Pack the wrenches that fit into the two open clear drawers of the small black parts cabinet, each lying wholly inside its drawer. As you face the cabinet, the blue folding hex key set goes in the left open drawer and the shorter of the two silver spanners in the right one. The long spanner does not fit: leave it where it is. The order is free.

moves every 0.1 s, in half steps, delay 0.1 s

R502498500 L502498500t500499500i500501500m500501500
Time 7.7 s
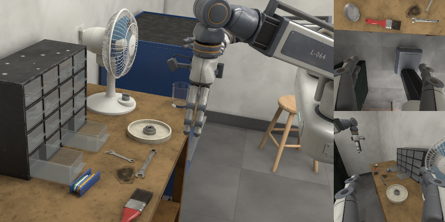C525 R542603615440507421420500560126t500425646i512574647m488574647e594593644 L527600464499600500524500597126t500575645i512426647m488426647e551547470

L488508510500498504500t500491500i500509500m500509500
L465526525498492508500t500488500i500512500m500512500
L445542538498488512500t500489500i500511500m500511500
L435550546498486514500t500491500i500511500m500511500
L430554550497484518500t500493500i500511500m500511500
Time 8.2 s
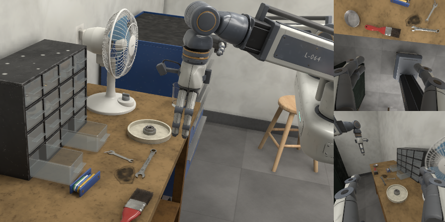C525 R542603615440507421420500560126t500425646i512574647m488574647e594593644 L516609472492600498517503599106t500562646i512439647m488439647e545554477

L430556552497482520500t500494500i500511500m500511500
L430556550497482520500t500494500i500511500m500511500
L430556550497482520500t500494500i500511500m500511500
L430558550497480522500t500493500i500511500m500511500
L432560550495478524500t500492500i500505500m500505500
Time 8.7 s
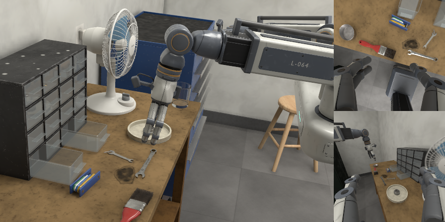C525 R542603615440507421420500560126t500425646i512574647m488574647e594593644 L496625486476597492498507600080t500553646i512456647m488456647e536568490

L432562548495478524500t500491500i500505500m500505500
L434562548497476526500t500491500
L439562544497476528500t500502500i500501500m500501500
L445560540495476528500t500495499i500508499m500508499
L453556537495474528500i500501500m500501500
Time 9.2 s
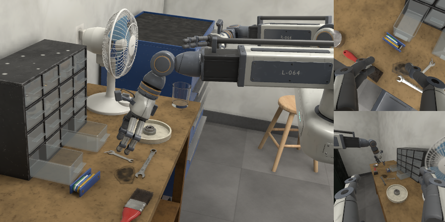C525 R542603615440507421420500560126t500425646i512574647m488574647e594593644 L479642498457588481474508596068t500546646i512461647m488461647e530586506

L459552533495474528500t500496500
L467550527495474528500t500496500i500501500m500501500
L473546521495474528500t500499500i500498500m500498500
L482542513497476526500i500499500m500499500
L490540510497480520500
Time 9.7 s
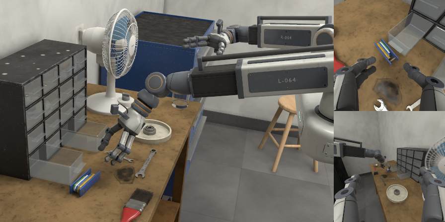C525 R542603615440507421420500560126t500425646i512574647m488574647e594593644 L469656505443575465450502587061t500540645i512462647m488462647e528604519

L496528506498488514500
hold
hold
hold
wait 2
L502496496500498500500
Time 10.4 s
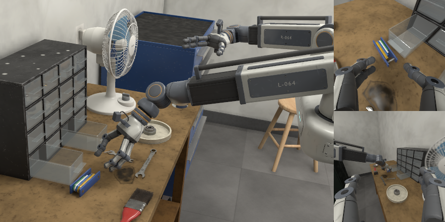C525 R542603615440507421420500560126t500425646i512574647m488574647e594593644 L469659505441571462446500584062t500540645i512461647m488461647e528609522

hold
hold
L498500500
L488518498
L478536491
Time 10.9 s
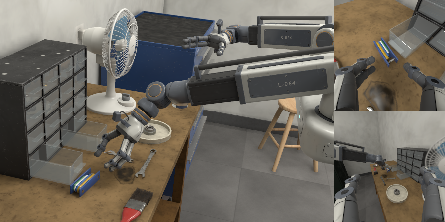C525 R542603615440507421420500560126t500425646i512574647m488574647e594593644 L468660505441571461445500584062t500540645i512461647m488461647e526610522

L474542485
L475538479
L479524473
L485512472
L491504476
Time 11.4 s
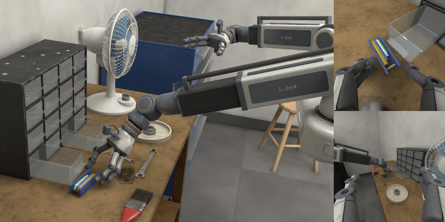C525 R542603615440507421420500560126t500425646i512574647m488574647e594593644 L461669500441571461445500584062t500540645i512461647m488461647e520618517

L497500482
L510498484
L524498485m500499500
L535498479
L537498475i500504500m500504500
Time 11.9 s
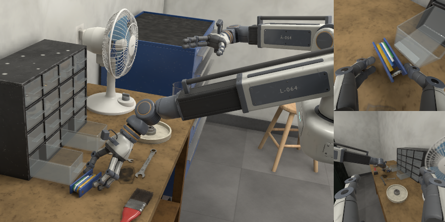C525 R542603615440507421420500560126t500425646i512574647m488574647e594593644 L464670495441571461445500584062t500541645i512461647m488462647e524618513

L533498475i500505500m500505500
L525498479i500505500m500505500
L506500490502494500500t500497500i500501500m500501500
L490500504500488500500t500488499i500507499m500507499
L484500509500488500500t500476495i500516497m500516497
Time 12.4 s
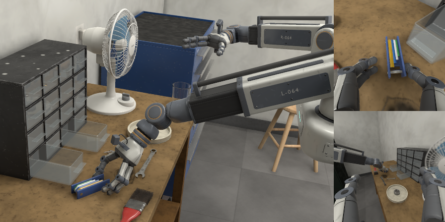C525 R543603615440507421420500560126t500425646i512574647m488574647e594593644 L469670491442571460443500582057t500539645i512466647m488466646e526617511

L486500510500490500500t500469491i500523494m500524494
L492500506t500503501i500497501m500498501
Lt500511503i500492502m500492502
Lt500513503i500490502m500490502
Lt500506502i500495501m500490502
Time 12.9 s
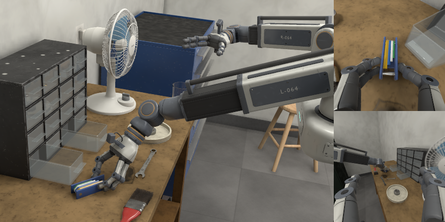C525 R543603615440507421420500560126t500425646i512574647m488574647e594593644 L467670492445571456438500579043t500531645i512470647m488473646e523618514

Lt500501500i500499500m500491502
L506500498m500492502
L508500500502502502500t500495499i500505499m500501501
L508500500t500494500i500506500m500504500
Lt500495500m500506500
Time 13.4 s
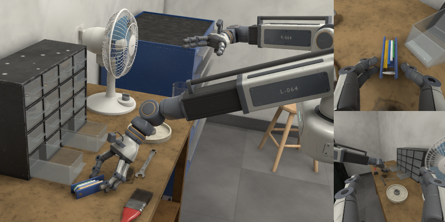C525 R542603615440507421420500560126t500425646i512574647m488574647e594593644 L467670493444571457439500579047t500532645i512469647m488468647e525617514

L502502500t500495500i500505500m500506500
Lt500495500i500505500m500506500
Lt500495500i500506500
Lt500501500i500505500m500507499
Lt500501500i500501500
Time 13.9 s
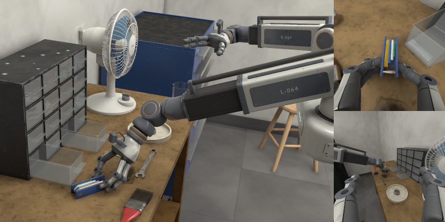C525 R543603615440507421420500560126t500425646i512574647m488574647e594593644 L468670492444570457439500579036t500526646i512475647m488471647e525617514

Lm500507499
hold
Lm500506500
hold
Lm500506500
hold
Lm500507500
Lm500507499
Lm500504499
Lt500488497i500509498m500509497
Lt500477492i500517494m500517494
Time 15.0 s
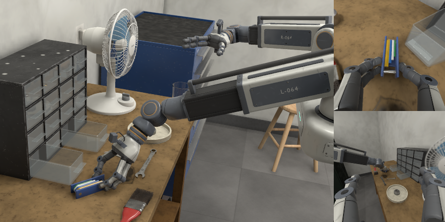C525 R543603615440507421420500560126t500425646i512574647m488574647e594593644 L468670492444571457439500579032t500526646i512477647m488477647e525617514

Lt500470487i500523491m500524491
hold
Li500523491m500524491
L500498500
L500482500
L500460500
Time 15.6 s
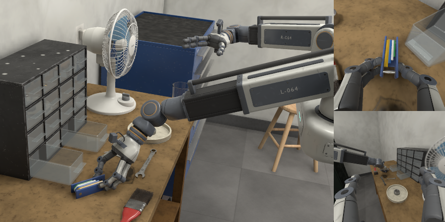C525 R542603615440507421420500560126t500425646i512574647m488574647e594593644 L468670493444571457439500579030t500524645i512478647m488477647e525617514

L500432500500500500500t500478491i500519493m500520493
L502412500500502500500t500481493i500517494m500518494
L502406502500508496500t500478491i500519493m500520493
L502410502502514492500t500475490i500521492m500522492
L500422502502522488500t500472488i500523491m500524491
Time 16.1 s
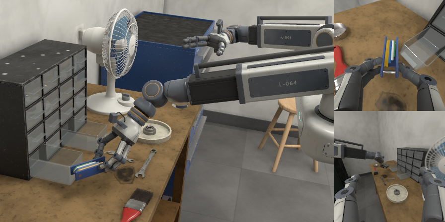C525 R542603615440507421420500560126t500425646i512574647m488574647e594593644 L468650493444572460442501582030t500525645i512478647m488478647e526598512

L498434502502528486500
L494446502502532484500
L492454502504532484500
L490462504504532484500
L488470506502532484500
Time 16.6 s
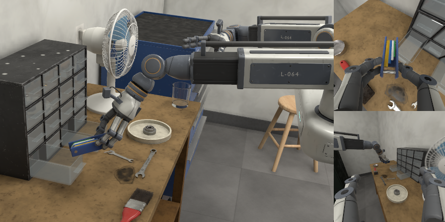C525 R542603615440507421420500560126t500425646i512574647m488574647e594593644 L466635494447581477466504594030t500525645i512478647m488478647e523582504

L484478505502532484500
L482484507504532484500
L478492507504532484500
L472498509504532484500
L466502509504532484500
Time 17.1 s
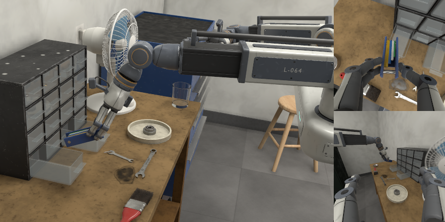C525 R542603615440507421420500560126t500425646i512574647m488574647e594593644 L461632497456590495497504600030t500525645i512478647m488478647e511576497

L462506509502530484500
L458510511502528484500
L460510511504526486500
L476506505502516492500
hold
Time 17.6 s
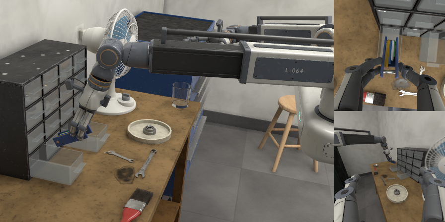C525 R542603615440507421420500560126t500425646i512574647m488574647e594593644 L450635500470595508523500597030t500525645i512478647m488478647e494577494

hold
hold
L484522503
L466548507500500500500
L460562509500502498500
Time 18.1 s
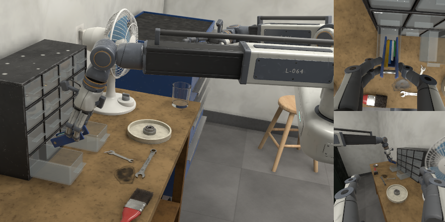C525 R542603615440507421420500560126t500425646i512574647m488574647e594593644 L448639501470595508524500597030t500525645i512478647m488478647e490581495

L462562507
L472556505
L482546505
L490534504
L496524502
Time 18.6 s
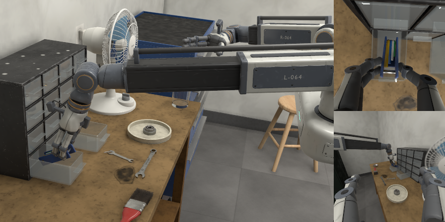C525 R542603615440507421420500560126t500425646i512574647m488574647e594593644 L439654502471595508525500597030t500525645i512478647m488478647e482594496

L500510500
L502500500498500500500t500479492i500518494m500518494
Lt500493498i500506498m500506498
Lt500501500i500499500m500499500
Lt500502500i500498500m500498500
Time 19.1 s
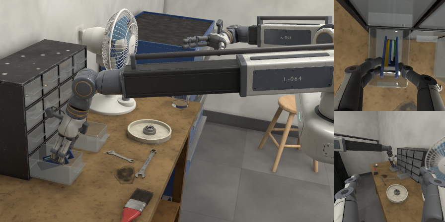C525 R542603615440507421420500560126t500425646i512574647m488574647e594593644 L439657503471596507525501597031t500526645i512478647m488477647e481596497

Lt500503500i500497500m500497500
Li500497500m500497500
Li500498500
Lt500500499m500498500
Lm500498500
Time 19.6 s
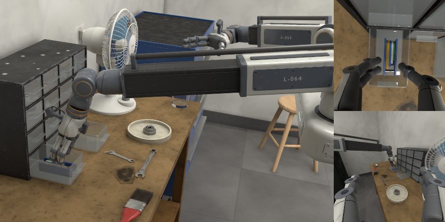C525 R542603615440507421420500560126t500425646i512574647m488574647e594593644 L439657503471596507525501597037t500528644i512474647m488474647e481596497

hold
Lt500499500
hold
Lm500498500
L502494500
L512472502
L526448509500502498500t500498501i500504500m500504500
L543442525498508492500t500497501i500505500
L557450544496514488500i500505500m500505500
L564464556494516486500t500496500i500505500m500505500
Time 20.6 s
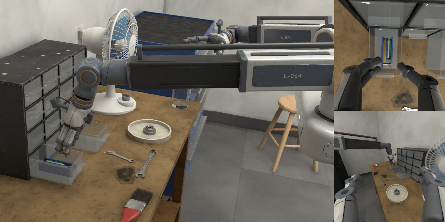C525 R542603615440507421420500560126t500425646i512574647m488574647e594593644 L446648507475597507529500596032t500525645i512477647m488476647e487586501

L568480562494516486500t500495500m500505500
L566492564494514488500t500498500m500502500
L566504566494514488500t500490497i500508498m500508498
L564518566496514486500t500498499i500503499m500502499
L560528562496516486500t500492497i500507498m500507498
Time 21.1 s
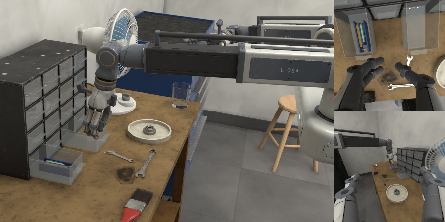C525 R542603615440507421420500560126t500425646i512574647m488574647e594593644 L464645524488599504542501591018t500518644i512484646m488482646e497584518

L554540556494516486500t500503502i500497501m500498501
L547550547494514486500i500496501
L531552533496512490500
L515544518498508494500
L506524506
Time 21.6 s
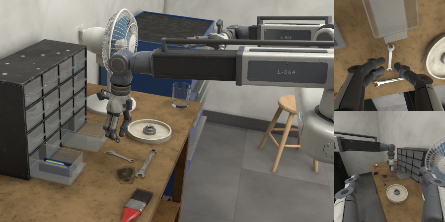C525 R542603615440507421420500560126t500425646i512574647m488574647e594593644 L476658536499600501554500584020t500519646i512482646m488482646e500595529

hold
L502498498
hold
L502500498
L500518498
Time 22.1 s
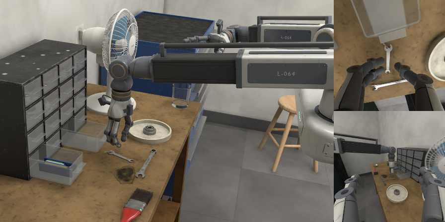C525 R542603615440507421420500560126t500425646i512574647m488574647e594593644 L476661537500600501554500584021t500520646i512481646m488482646e500596529

L498536496500498500500t500499500
L498540494t500496498i500502499m500502499
L500536496500498500500t500499500i500502500m500501500
L502526498t500496499i500503500m500503500
L502518498t500494498i500505499m500505499
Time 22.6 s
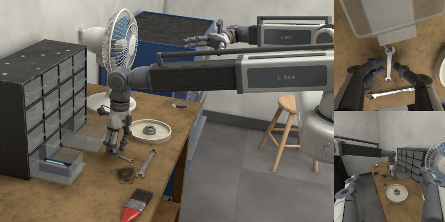C525 R542603615440507421420500560126t500425646i512574647m488574647e594593644 L476670536500600500553500585018t500517645i512483646m488483646e499604528

L502510498t500490497i500507498m500508498
Lt500503501i500499500m500499500
Li500496501m500496501
Li500494502m500494502
Li500495502m500494502
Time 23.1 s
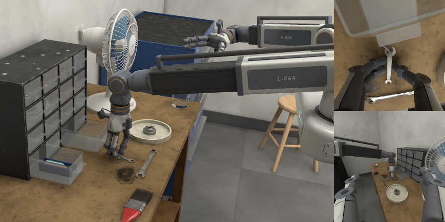C525 R542603615440507421420500560126t500425646i512574647m488574647e594593644 L476672536500600500553500585014t500515644i512485646m488485646e499605528

L500498500t500504502i500496502m500495502
Lt500498501i500501501m500501501
L500498498t500496500i500504500m500504500
Lt500495500i500505500m500505500
Lt500495500i500505500m500506500
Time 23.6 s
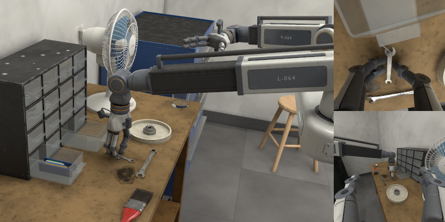C525 R542603615440507421420500560126t500425646i512574647m488574647e594593644 L476671536500600500553500585011t500514645i512486647m488486647e499605528

Lt500495500i500505500m500505500
Lt500495500i500505500m500505500
Lt500495500i500505500m500505500
Lt500497500i500502500m500505500
Lt500497498i500503498m500503498
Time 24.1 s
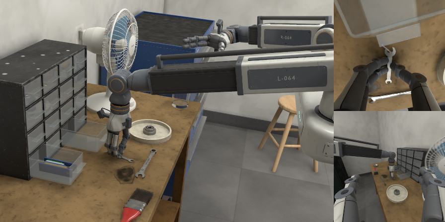C525 R542603615440507421420500560126t500425646i512574647m488574647e594593644 L476671536500600500553500585000t500509646i512491647m488492647e499605528

L502500500t500495497i500504498m500504498
Lt500493497i500505498m500505498
Li500505499
L502498500t500495499m500504499
Lt500495498i500505498m500505498
L500496500500500498500t500494497
L502494500508494490500t500493497i500506498m500506498
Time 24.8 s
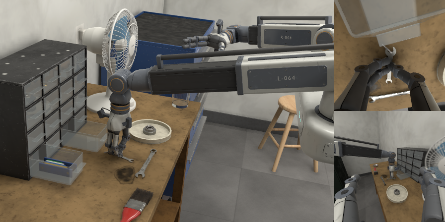C525 R542603615440507421420500560126t500425646i512574647m488574647e594593644 L476671536500600500553500585000t500505645i512494646m488494646e499605528

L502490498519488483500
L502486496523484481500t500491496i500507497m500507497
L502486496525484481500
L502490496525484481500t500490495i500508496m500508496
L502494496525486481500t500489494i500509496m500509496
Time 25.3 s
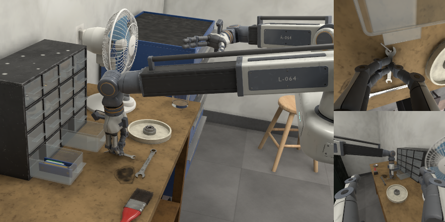C525 R542603615440507421420500560126t500425646i512574647m488574647e594593644 L476669536515597519541477588000t500505645i512494646m488495646e491605518

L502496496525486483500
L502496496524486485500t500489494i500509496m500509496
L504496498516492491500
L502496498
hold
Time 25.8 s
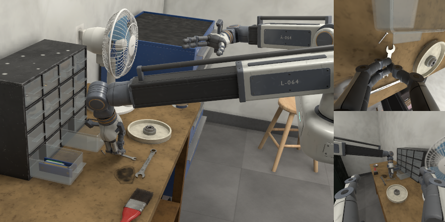C525 R542603615440507421420500560126t500425646i512574647m488574647e594593644 L477668536524589538527456586000t500503643i512497645m488497645e487608509

hold
L502496504488502508500t500492496i500506497m500506497
L504494510476506515500t500501499i500498499m500498499
L506492512471508519500t500512502i500489501m500489501
L504494508471508521500t500516502i500486501m500486501
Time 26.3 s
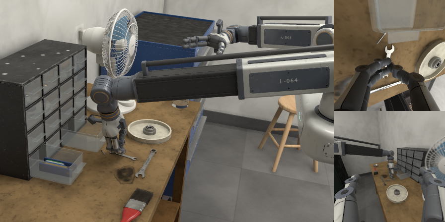C525 R542603615440507421420500560126t500425646i512574647m488574647e594593644 L477668537517595525534471590000t500505643i512494645m488494645e491604517

L504498506471508521500t500514502i500488502
L504500506471508519500
L504506504475506517500
L502512504482504513500i500499500
L502516502
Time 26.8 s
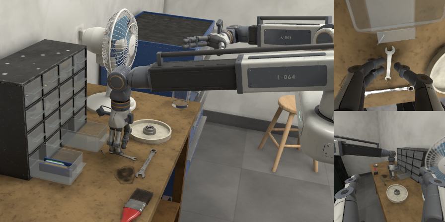C525 R542603615440507421420500560126t500425646i512574647m488574647e594593644 L477669538501600501542499591019t500519645i512483647m488482646e500603530

L502516500496502502500
L502510498
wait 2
L502500498
L502498498t500497500i500504500m500504500
Lt500496500
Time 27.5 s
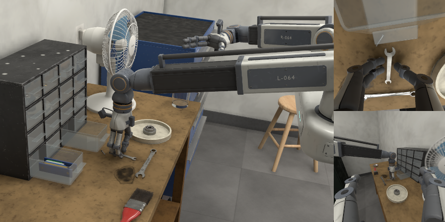C525 R542603615440507421420500560126t500425646i512574647m488574647e594593644 L477671538500600499542501591019t500518645i512483646m488483646e501605531

Li500504500m500505500
Lt500496500i500505500m500505500
Lt500496500m500505500
Li500504500m500505500
Lt500496500i500505500m500505500
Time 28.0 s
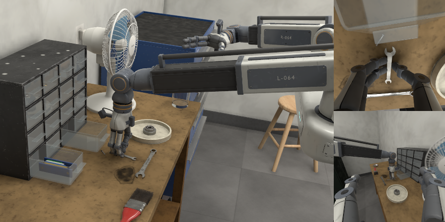C525 R542603615440507421420500560126t500425646i512574647m488574647e594593644 L477671538500600499542501591006t500512645i512489646m488490647e501605531

Lt500496500m500505500
Li500505500m500505500
Lt500501500i500501500m500501500
Lt500496498i500504498m500504498
Li500503498
Lt500494498i500504498m500505498
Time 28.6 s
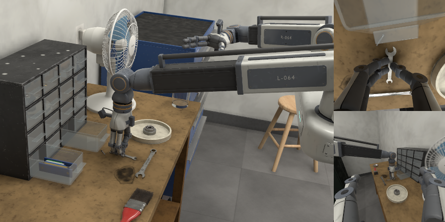C525 R542603615440507421420500560126t500425646i512574647m488574647e594593644 L477671538500600499542501591000t500508644i512493646m488494646e501605531

hold
Lt500497499i500503499m500504499
Lt500496498i500503499
Lt500495498i500504499m500505498
Lt500494498
Lt500493497i500505498m500506497
hold
Lt500492496i500506497m500507497
L500498500t500491496i500507497m500508497
hold
Lt500489495i500508497m500509496
hold
L502496498
L502494498
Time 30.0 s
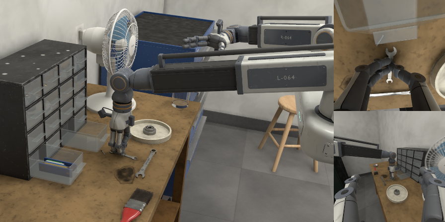C525 R542603615440507421420500560126t500425646i512574647m488574647e594593644 L477671538500600499542501591000t500506644i512495646m488496646e501605531

L502492500
L500488500
L500488500
L502490498
hold
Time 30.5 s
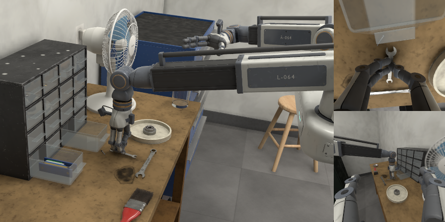C525 R542603615440507421420500560126t500425646i512574647m488574647e594593644 L477669538500600499542501591000t500506644i512495646m488496646e501603531

hold
hold
L500480500
L500460500
L500434500502498502500
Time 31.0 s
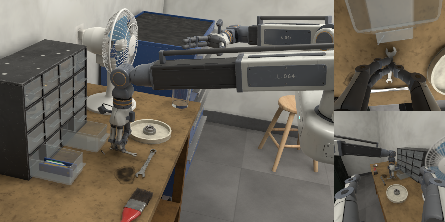C525 R542603615440507421420500560126t500425646i512574647m488574647e594593644 L477665538500600499542501591000t500506644i512495646m488496646e501600531

L496414502504498506500
L492402506505496516500
L486402510509492526500
L478418515511490532500
L467438519513490532500
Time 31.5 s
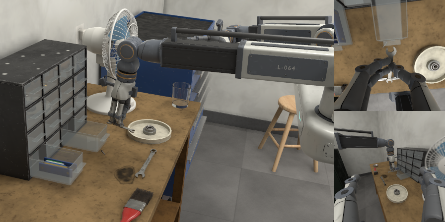C525 R542603615440507421420500560126t500425646i512574647m488574647e594593644 L473641541482598506537502593000t500506644i512495646m488496646e508581529

L455462521513490534500
L445482522513490534500
L437504526511490534500
L431516526511490534500
L435520520511492528500
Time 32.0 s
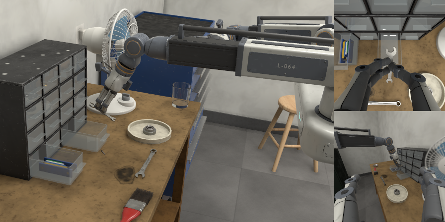C525 R542603615440507421420500560126t500425646i512574647m488574647e594593644 L457638548452587513528501596000t500506644i512495646m488496646e510584531

L448520514509494522500
L472512507504496514500
L492502504
hold
hold
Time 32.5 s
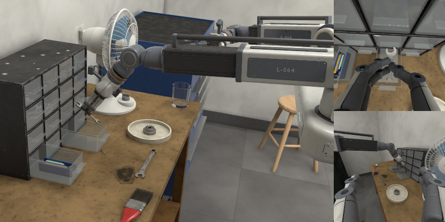C525 R542603615440507421420500560126t500425646i512574647m488574647e594593644 L449641550443581515525500597000t500506644i512495646m488496646e508589533

L500522500500500496500
L498546502500500494500
L496556500
L496552500
L498546500
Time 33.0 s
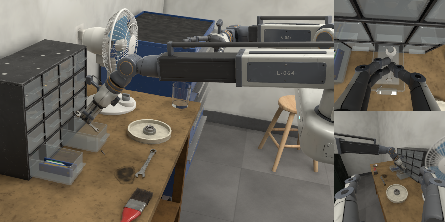C525 R542603615440507421420500560126t500425646i512574647m488574647e594593644 L448652550445582515525499597000t500506644i512495646m488496646e505598533

L498538502
L500528500
L500518500
L500508498
Lt500489494i500508496
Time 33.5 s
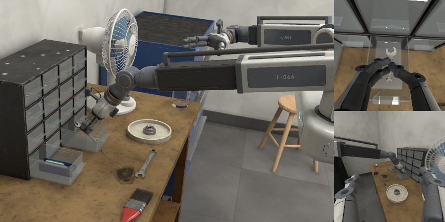C525 R542603615440507421420500560126t500425646i512574647m488574647e594593644 L447660551445582515525499597000t500506644i512495646m488496646e504605533

Lt500493496i500504497m500505497
L502496500t500502499i500497499m500497499
Lt500508501i500492501m500491501
Lt500509502i500491502m500490501
Lt500508502
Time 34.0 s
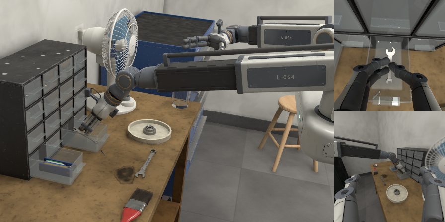C525 R542603615440507421420500560126t500425646i512574647m488574647e594593644 L447660551445582515525499597005t500512645i512490646m488490646e504604533

hold
Lt500501500i500499500m500499500
hold
hold
L512470494
L524444491502504502500t500504500i500496500m500495500
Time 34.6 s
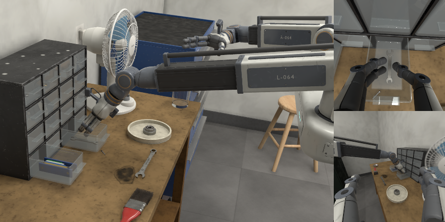C525 R542603615440507421420500560126t500425646i512574647m488574647e594593644 L448658550445582514525499597012t500515646i512486647m488486647e505603533

L541440483506514510500t500512500i500487500m500487500
L551452478507524516500t500520500i500479500m500480500
L559470474509526518500t500518500i500481500m500482500
L561490472509526518500
L561512472509528520500
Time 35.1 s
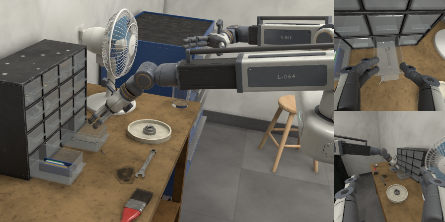C525 R542603615440507421420500560126t500425646i512574647m488574647e594593644 L462648545439573531543498590052t500535646i512466647m488466647e523598519

L559532472509528520500
L549548476509526518500m500499500
L539556479509524518500
L524554487506516512500
L512546494
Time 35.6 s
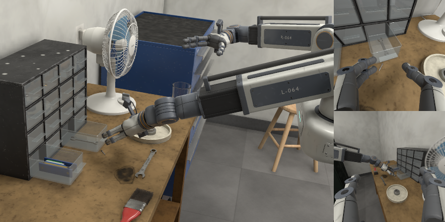C525 R542603615440507421420500560126t500425646i512574647m488574647e594593644 L473660539437560550561500579055t500537646i512464647m488465647e535614505

L504526498500502502500
hold
L502498500
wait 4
L500498502
hold
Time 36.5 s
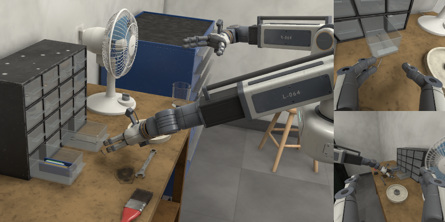C525 R542603615440507421420500560126t500425646i512574647m488574647e594593644 L474664539437559550562500578055t500537646i512464647m488465647e535618505

hold
hold
L496510504
L488522510
L486522516
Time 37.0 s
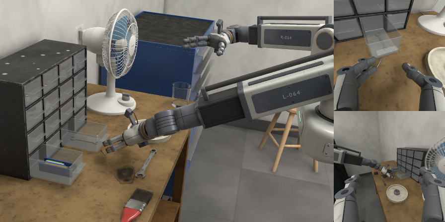C525 R542603615440507421420500560126t500425646i512574647m488574647e594593644 L472667541437559550562500578055t500537646i512464647m488464647e533620506

L490514516
L494508512
L498504508
L500502504
hold
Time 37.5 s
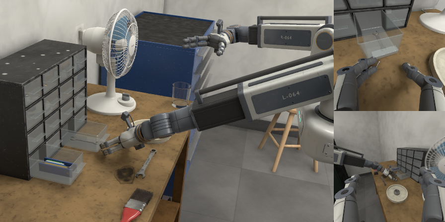C525 R542603615440507421420500560126t500425646i512574647m488574647e594593644 L470669544437559550562500578056t500537646i512464647m488464647e531623509

hold
L504498494
L506498490
L508498488
L510498486
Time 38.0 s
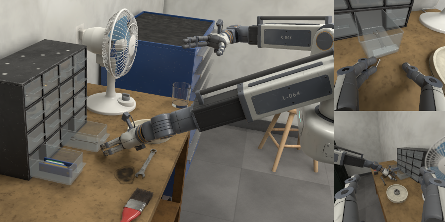C525 R542603615440507421420500560126t500425646i512574647m488574647e594593644 L471670542437559550562500578056t500537646i512464647m488464647e532623508

L512498484
L512496484
L510496488
L508498492
L504496494
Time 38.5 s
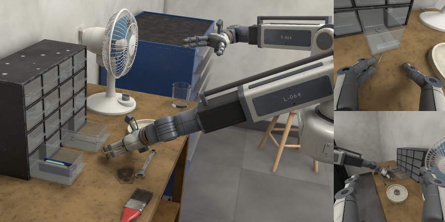C525 R542603615440507421420500560126t500425646i512574647m488574647e594593644 L474669539437559550562500578056t500537646i512464647m488464647e535622505

L500490498
L498486498
L494486498
L490490496
L490494496
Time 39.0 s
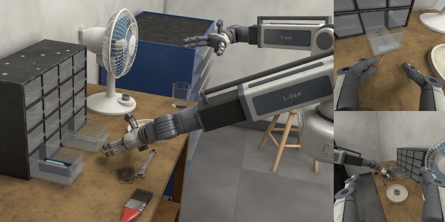C525 R542603615440507421420500560126t500425646i512574647m488574647e594593644 L473667538437559550562500578056t500537646i512464647m488464647e534620504

L494496498
hold
hold
hold
L489498476494488498500
L475498453488474496500
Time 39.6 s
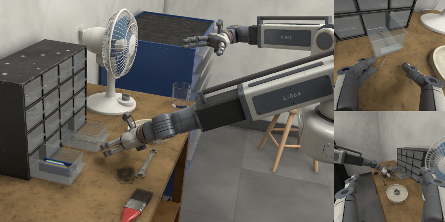C525 R542603615440507421420500560126t500425646i512574647m488574647e594593644 L471667536436561547559501580056t500537646i512464647m488464647e533620504

L470500451486468498500
L469502459484466498500
L471504469484466498500
L475504479486468498500
L480506493488472498500
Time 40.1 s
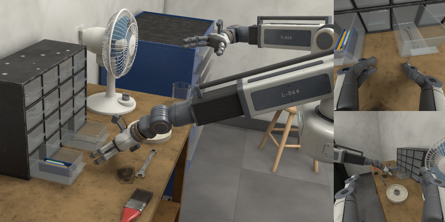C525 R542603615440507421420500560126t500425646i512574647m488574647e594593644 L462669526428567518533511594056t500537646i512464647m488464647e529618510

L484510504490478500500
L492508512494486500500
L500504516
L503502516
L504502514t500502500
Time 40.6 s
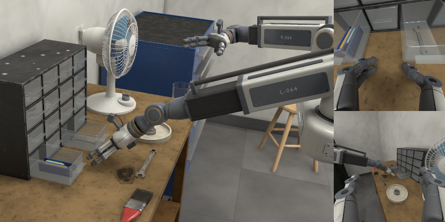C525 R543603615440507421420500560126t500425646i512574647m488574647e594593644 L460670528427568507523516596053t500535645i512464647m488464647e527619518

L504502510500510500500t500504500
L504502506500522500500
L502502502500526498500t500505501
L502500502498528498500
L504500504498528500500t500505501
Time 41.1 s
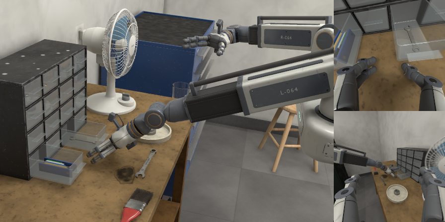C525 R543603615440507421420500560126t500425646i512574647m488574647e594593644 L460670531429568519539515591054t500536645i512464647m488464647e526619514

L504502504500528500500
L504502502500528500500
L504502502500530500500t500505500
L504502502500530500500
L504502502500528500500
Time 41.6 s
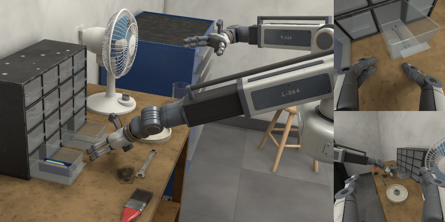C525 R543603615440507421420500560126t500425646i512574647m488574647e594593644 L461670532436568537561515578056t500537645i512464647m488464647e523619506

L504502500500528500500
L504500500500528500500
L498496502500520500500
L492494504t500503501
L492494502
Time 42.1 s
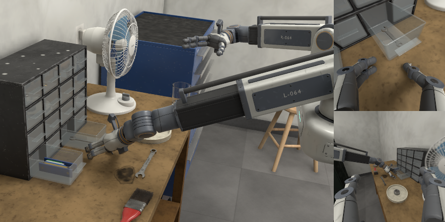C525 R542603615440507421420500560126t500425646i512574647m488574647e594593644 L461670533444568548574515565059t500540646i512464647m488464647e518620501

L496494500t500498500
Lt500497500
Lt500497500
L502496500500498500500t500498500
L504492502508490500500
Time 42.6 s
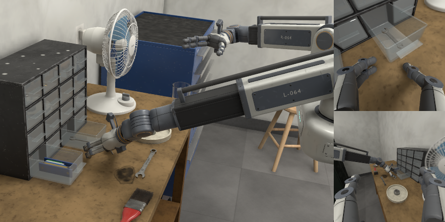C525 R542603615440507421420500560126t500425646i512574647m488574647e594593644 L460670533444568548574515566057t500538646i512464647m488464647e518619502

L506488504518482499500
L520488507524478499500
L536488513524476499500
L545490521524476499500
L547494531524476499500
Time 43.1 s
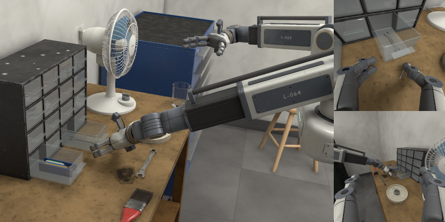C525 R542603615440507421420500560126t500425646i512574647m488574647e594593644 L466667537435559548559499581057t500538646i512464647m488464647e529621504

L537502537522478499500
L523506543520480499500
L509506538512488498500
L501502532
L499500524502500500500
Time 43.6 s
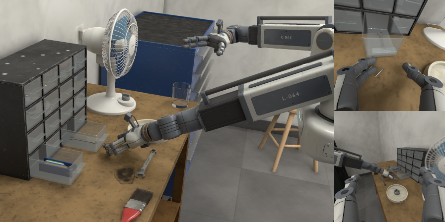C525 R542603615440507421420500560126t500425646i512574647m488574647e594593644 L471668547429553546547486587057t500538646i512464647m488464647e536624513

L501498516
L506498510498508500500
L510498506494516498500
L512498504492518496500
L514498502492520496500
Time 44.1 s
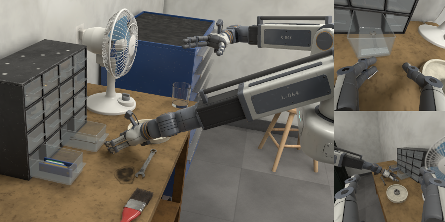C525 R542603615440507421420500560126t500425646i512574647m488574647e594593644 L473668550435556551555488583057t500538646i512464647m488464647e535623513

L514498500492520498500
L514498500492520498500
L514500498492518498500
L514500498494518498500
L508498500496512498500
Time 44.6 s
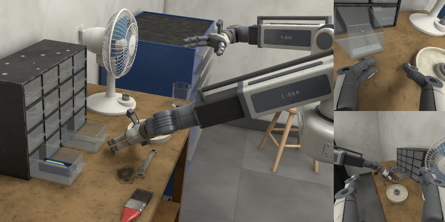C525 R542603615440507421420500560126t500425646i512574647m488574647e594593644 L477669550446561558568493572057t500538646i512464647m488464647e533621510

L498496504
hold
hold
hold
L502490500492498488500t500505500i500494500m500494500
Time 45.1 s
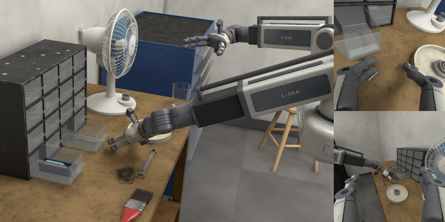C525 R542603615440507421420500560126t500425646i512574647m488574647e594593644 L477669551447562558570493571057t500538646i512464647m488464647e531621511

L502484502483494477500
L502482502479490473500
L502484500479490471500
L504488500479490471500
L502492500479490473500
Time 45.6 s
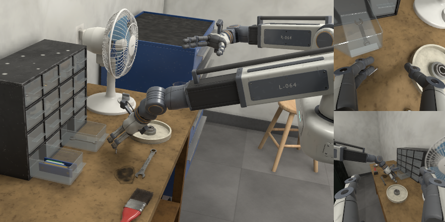C525 R542603615440507421420500560126t500425646i512574647m488574647e594593644 L478666551461582542562490578067t500542646i512459647m488459647e525608519

L502496502481490473500
L502496502481490471500
L504498502479492471500
L502500502479492471500
L500502502479490471500
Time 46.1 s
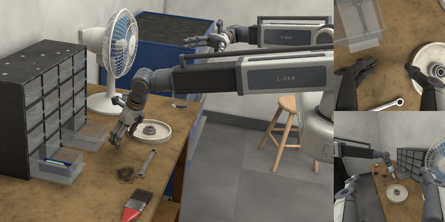C525 R542603615440507421420500560126t500425646i512574647m488574647e594593644 L478666551482596522552491585067t500542646i512458647m488459647e513602530

L498502502481490473500
L498504502481492473500
L498502502481492473500
L498500504489494484500
hold
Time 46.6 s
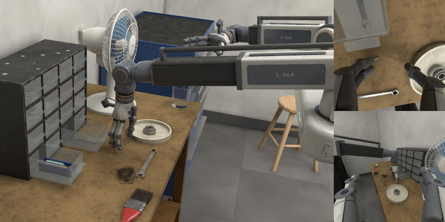C525 R542603615440507421420500560126t500425646i512574647m488574647e594593644 L478667552503600505543494590067t500542646i512458647m488459647e500602539

hold
hold
L500506498
L500514496500502500500
L502514496500506500500
L506510496500512500500
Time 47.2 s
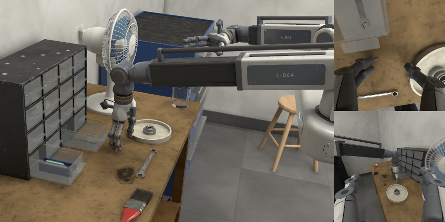C525 R542603615440507421420500560126t500425646i512574647m488574647e594593644 L478670551503600505545494589067t500542646i512458647m488459647e499604539

L510504494500524500500
L510498492500532500500
L512498492500536500500
L512498490500538500500
L510498490500538500500
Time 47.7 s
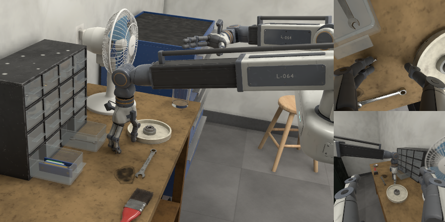C525 R542603615440507421420500560126t500425646i512574647m488574647e594593644 L480671550504600503566495575067t500542646i512458647m488459647e501605538

L510498490500536500500
L510498488502536500500
L508498488502536498500
L506498488500536498500
L506498488500538500500
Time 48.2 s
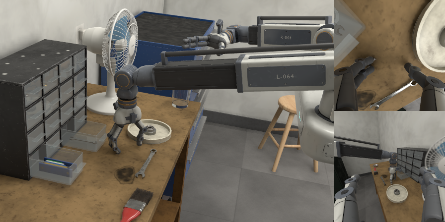C525 R542603615440507421420500560126t500425646i512574647m488574647e594593644 L483671547505600502588494548067t500542646i512457647m488459647e502605536

L506498486500538500500
L506498486500536500500i500501500
L504498486500536500500
L502498486500536500500
L502498486500536498500
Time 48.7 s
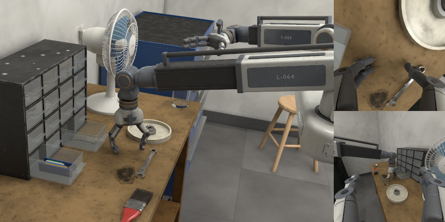C525 R542603615440507421420500560126t500425646i512574647m488574647e594593644 L484671543505600500599495514067t500542646i512458647m488459647e504605534

L502498486500536498500
L500498486500538500500
L498498486502538500500i500502500
L498498486502536500500
L498498486500536500500
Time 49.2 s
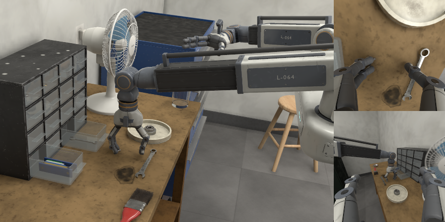C525 R542603615440507421420500560126t500425646i512574647m488574647e594593644 L483671540505600499598494479067t500542646i512458647m488459647e503605532

L496498486500536500500i500501500
L496498488500532500500i500500499
L500496496500508500500i500500499
L504490506500480500500i500499500m500499500
L506474512500468500500
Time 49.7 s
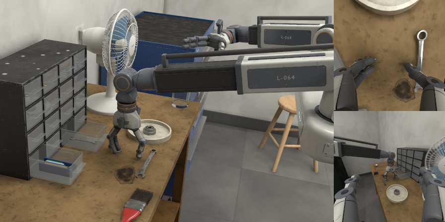C525 R542603615440507421420500560126t500425646i512574647m488574647e594593644 L483670537505600498592495460067t500542646i512459646m488459647e503604531

L506460512498464500500
L504456512498462500500
L504460512500466500500
L502474508502478500500
hold
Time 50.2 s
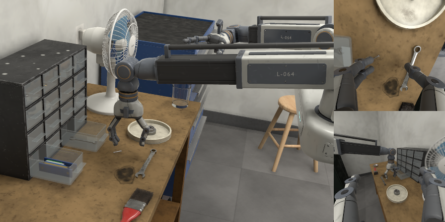C525 R542603615440507421420500560126t500425646i512574647m488574647e594593644 L484661541506600499599494491068t500542646i512458646m488458647e504596533

hold
L502498498
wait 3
L502498498
hold
hold
L504472494512492502500t500505500i500496500m500496500
L508444490524484507500t500513500i500488500m500488500
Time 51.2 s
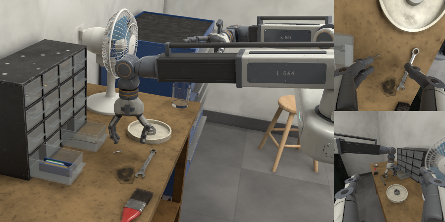C525 R542603615440507421420500560126t500425646i512574647m488574647e594593644 L484660541506600501600494493068t500543646i512458646m488458647e504594531

L510434486528480507500t500520500i500480500m500480500
L510438484528480507500t500526499i500477500m500477500
L511442482530478507500t500521500i500482501m500482501
L513442480530480507500t500515499i500489500m500488500
L515446478530480507500t500505500i500492500m500492500
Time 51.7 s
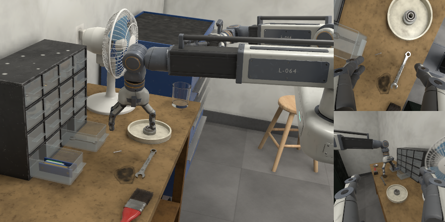C525 R542603615440507421420500560126t500425646i512574647m488574647e594593644 L486644538496596527599500511124t500572646i512431647m488432647e514583514

L515448476530480507500t500502499m500496499
L517450475528480507500
L517452475528480507500
L519454473530480507500
L517460473526482507500
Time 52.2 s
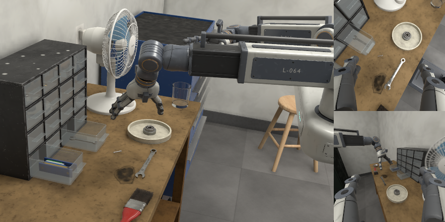C525 R542603615440507421420500560126t500425646i512574647m488574647e594593644 L490630532483585550595501530126t500575645i512425647m488426647e527578497

L511476482516488502500
L504492494506496500500
hold
hold
hold
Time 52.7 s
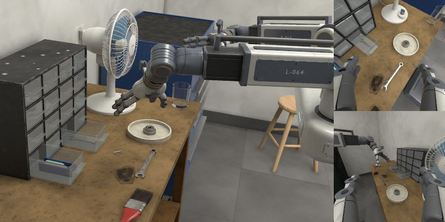C525 R542603615440507421420500560126t500425646i512574647m488574647e594593644 L491626529478579557593500537126t500575645i512425647m488426646e530577493

hold
hold
hold
hold
hold
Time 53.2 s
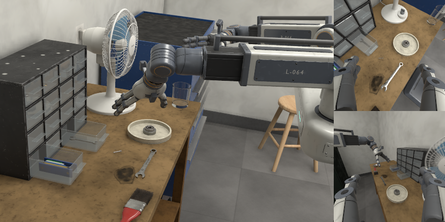C525 R542603615440507421420500560126t500425646i512574647m488574647e594593644 L491626529478579557593500537126t500575645i512425647m488426646e530578493

hold
hold
hold
hold
hold
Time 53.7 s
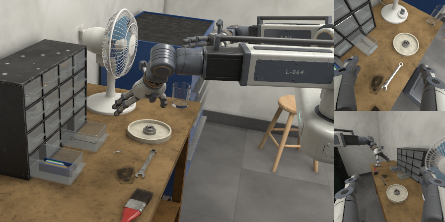C525 R542603615440507421420500560126t500425646i512574647m488574647e594593644 L491626529478579557593500537126t500575645i512425647m488426646e530578493

done
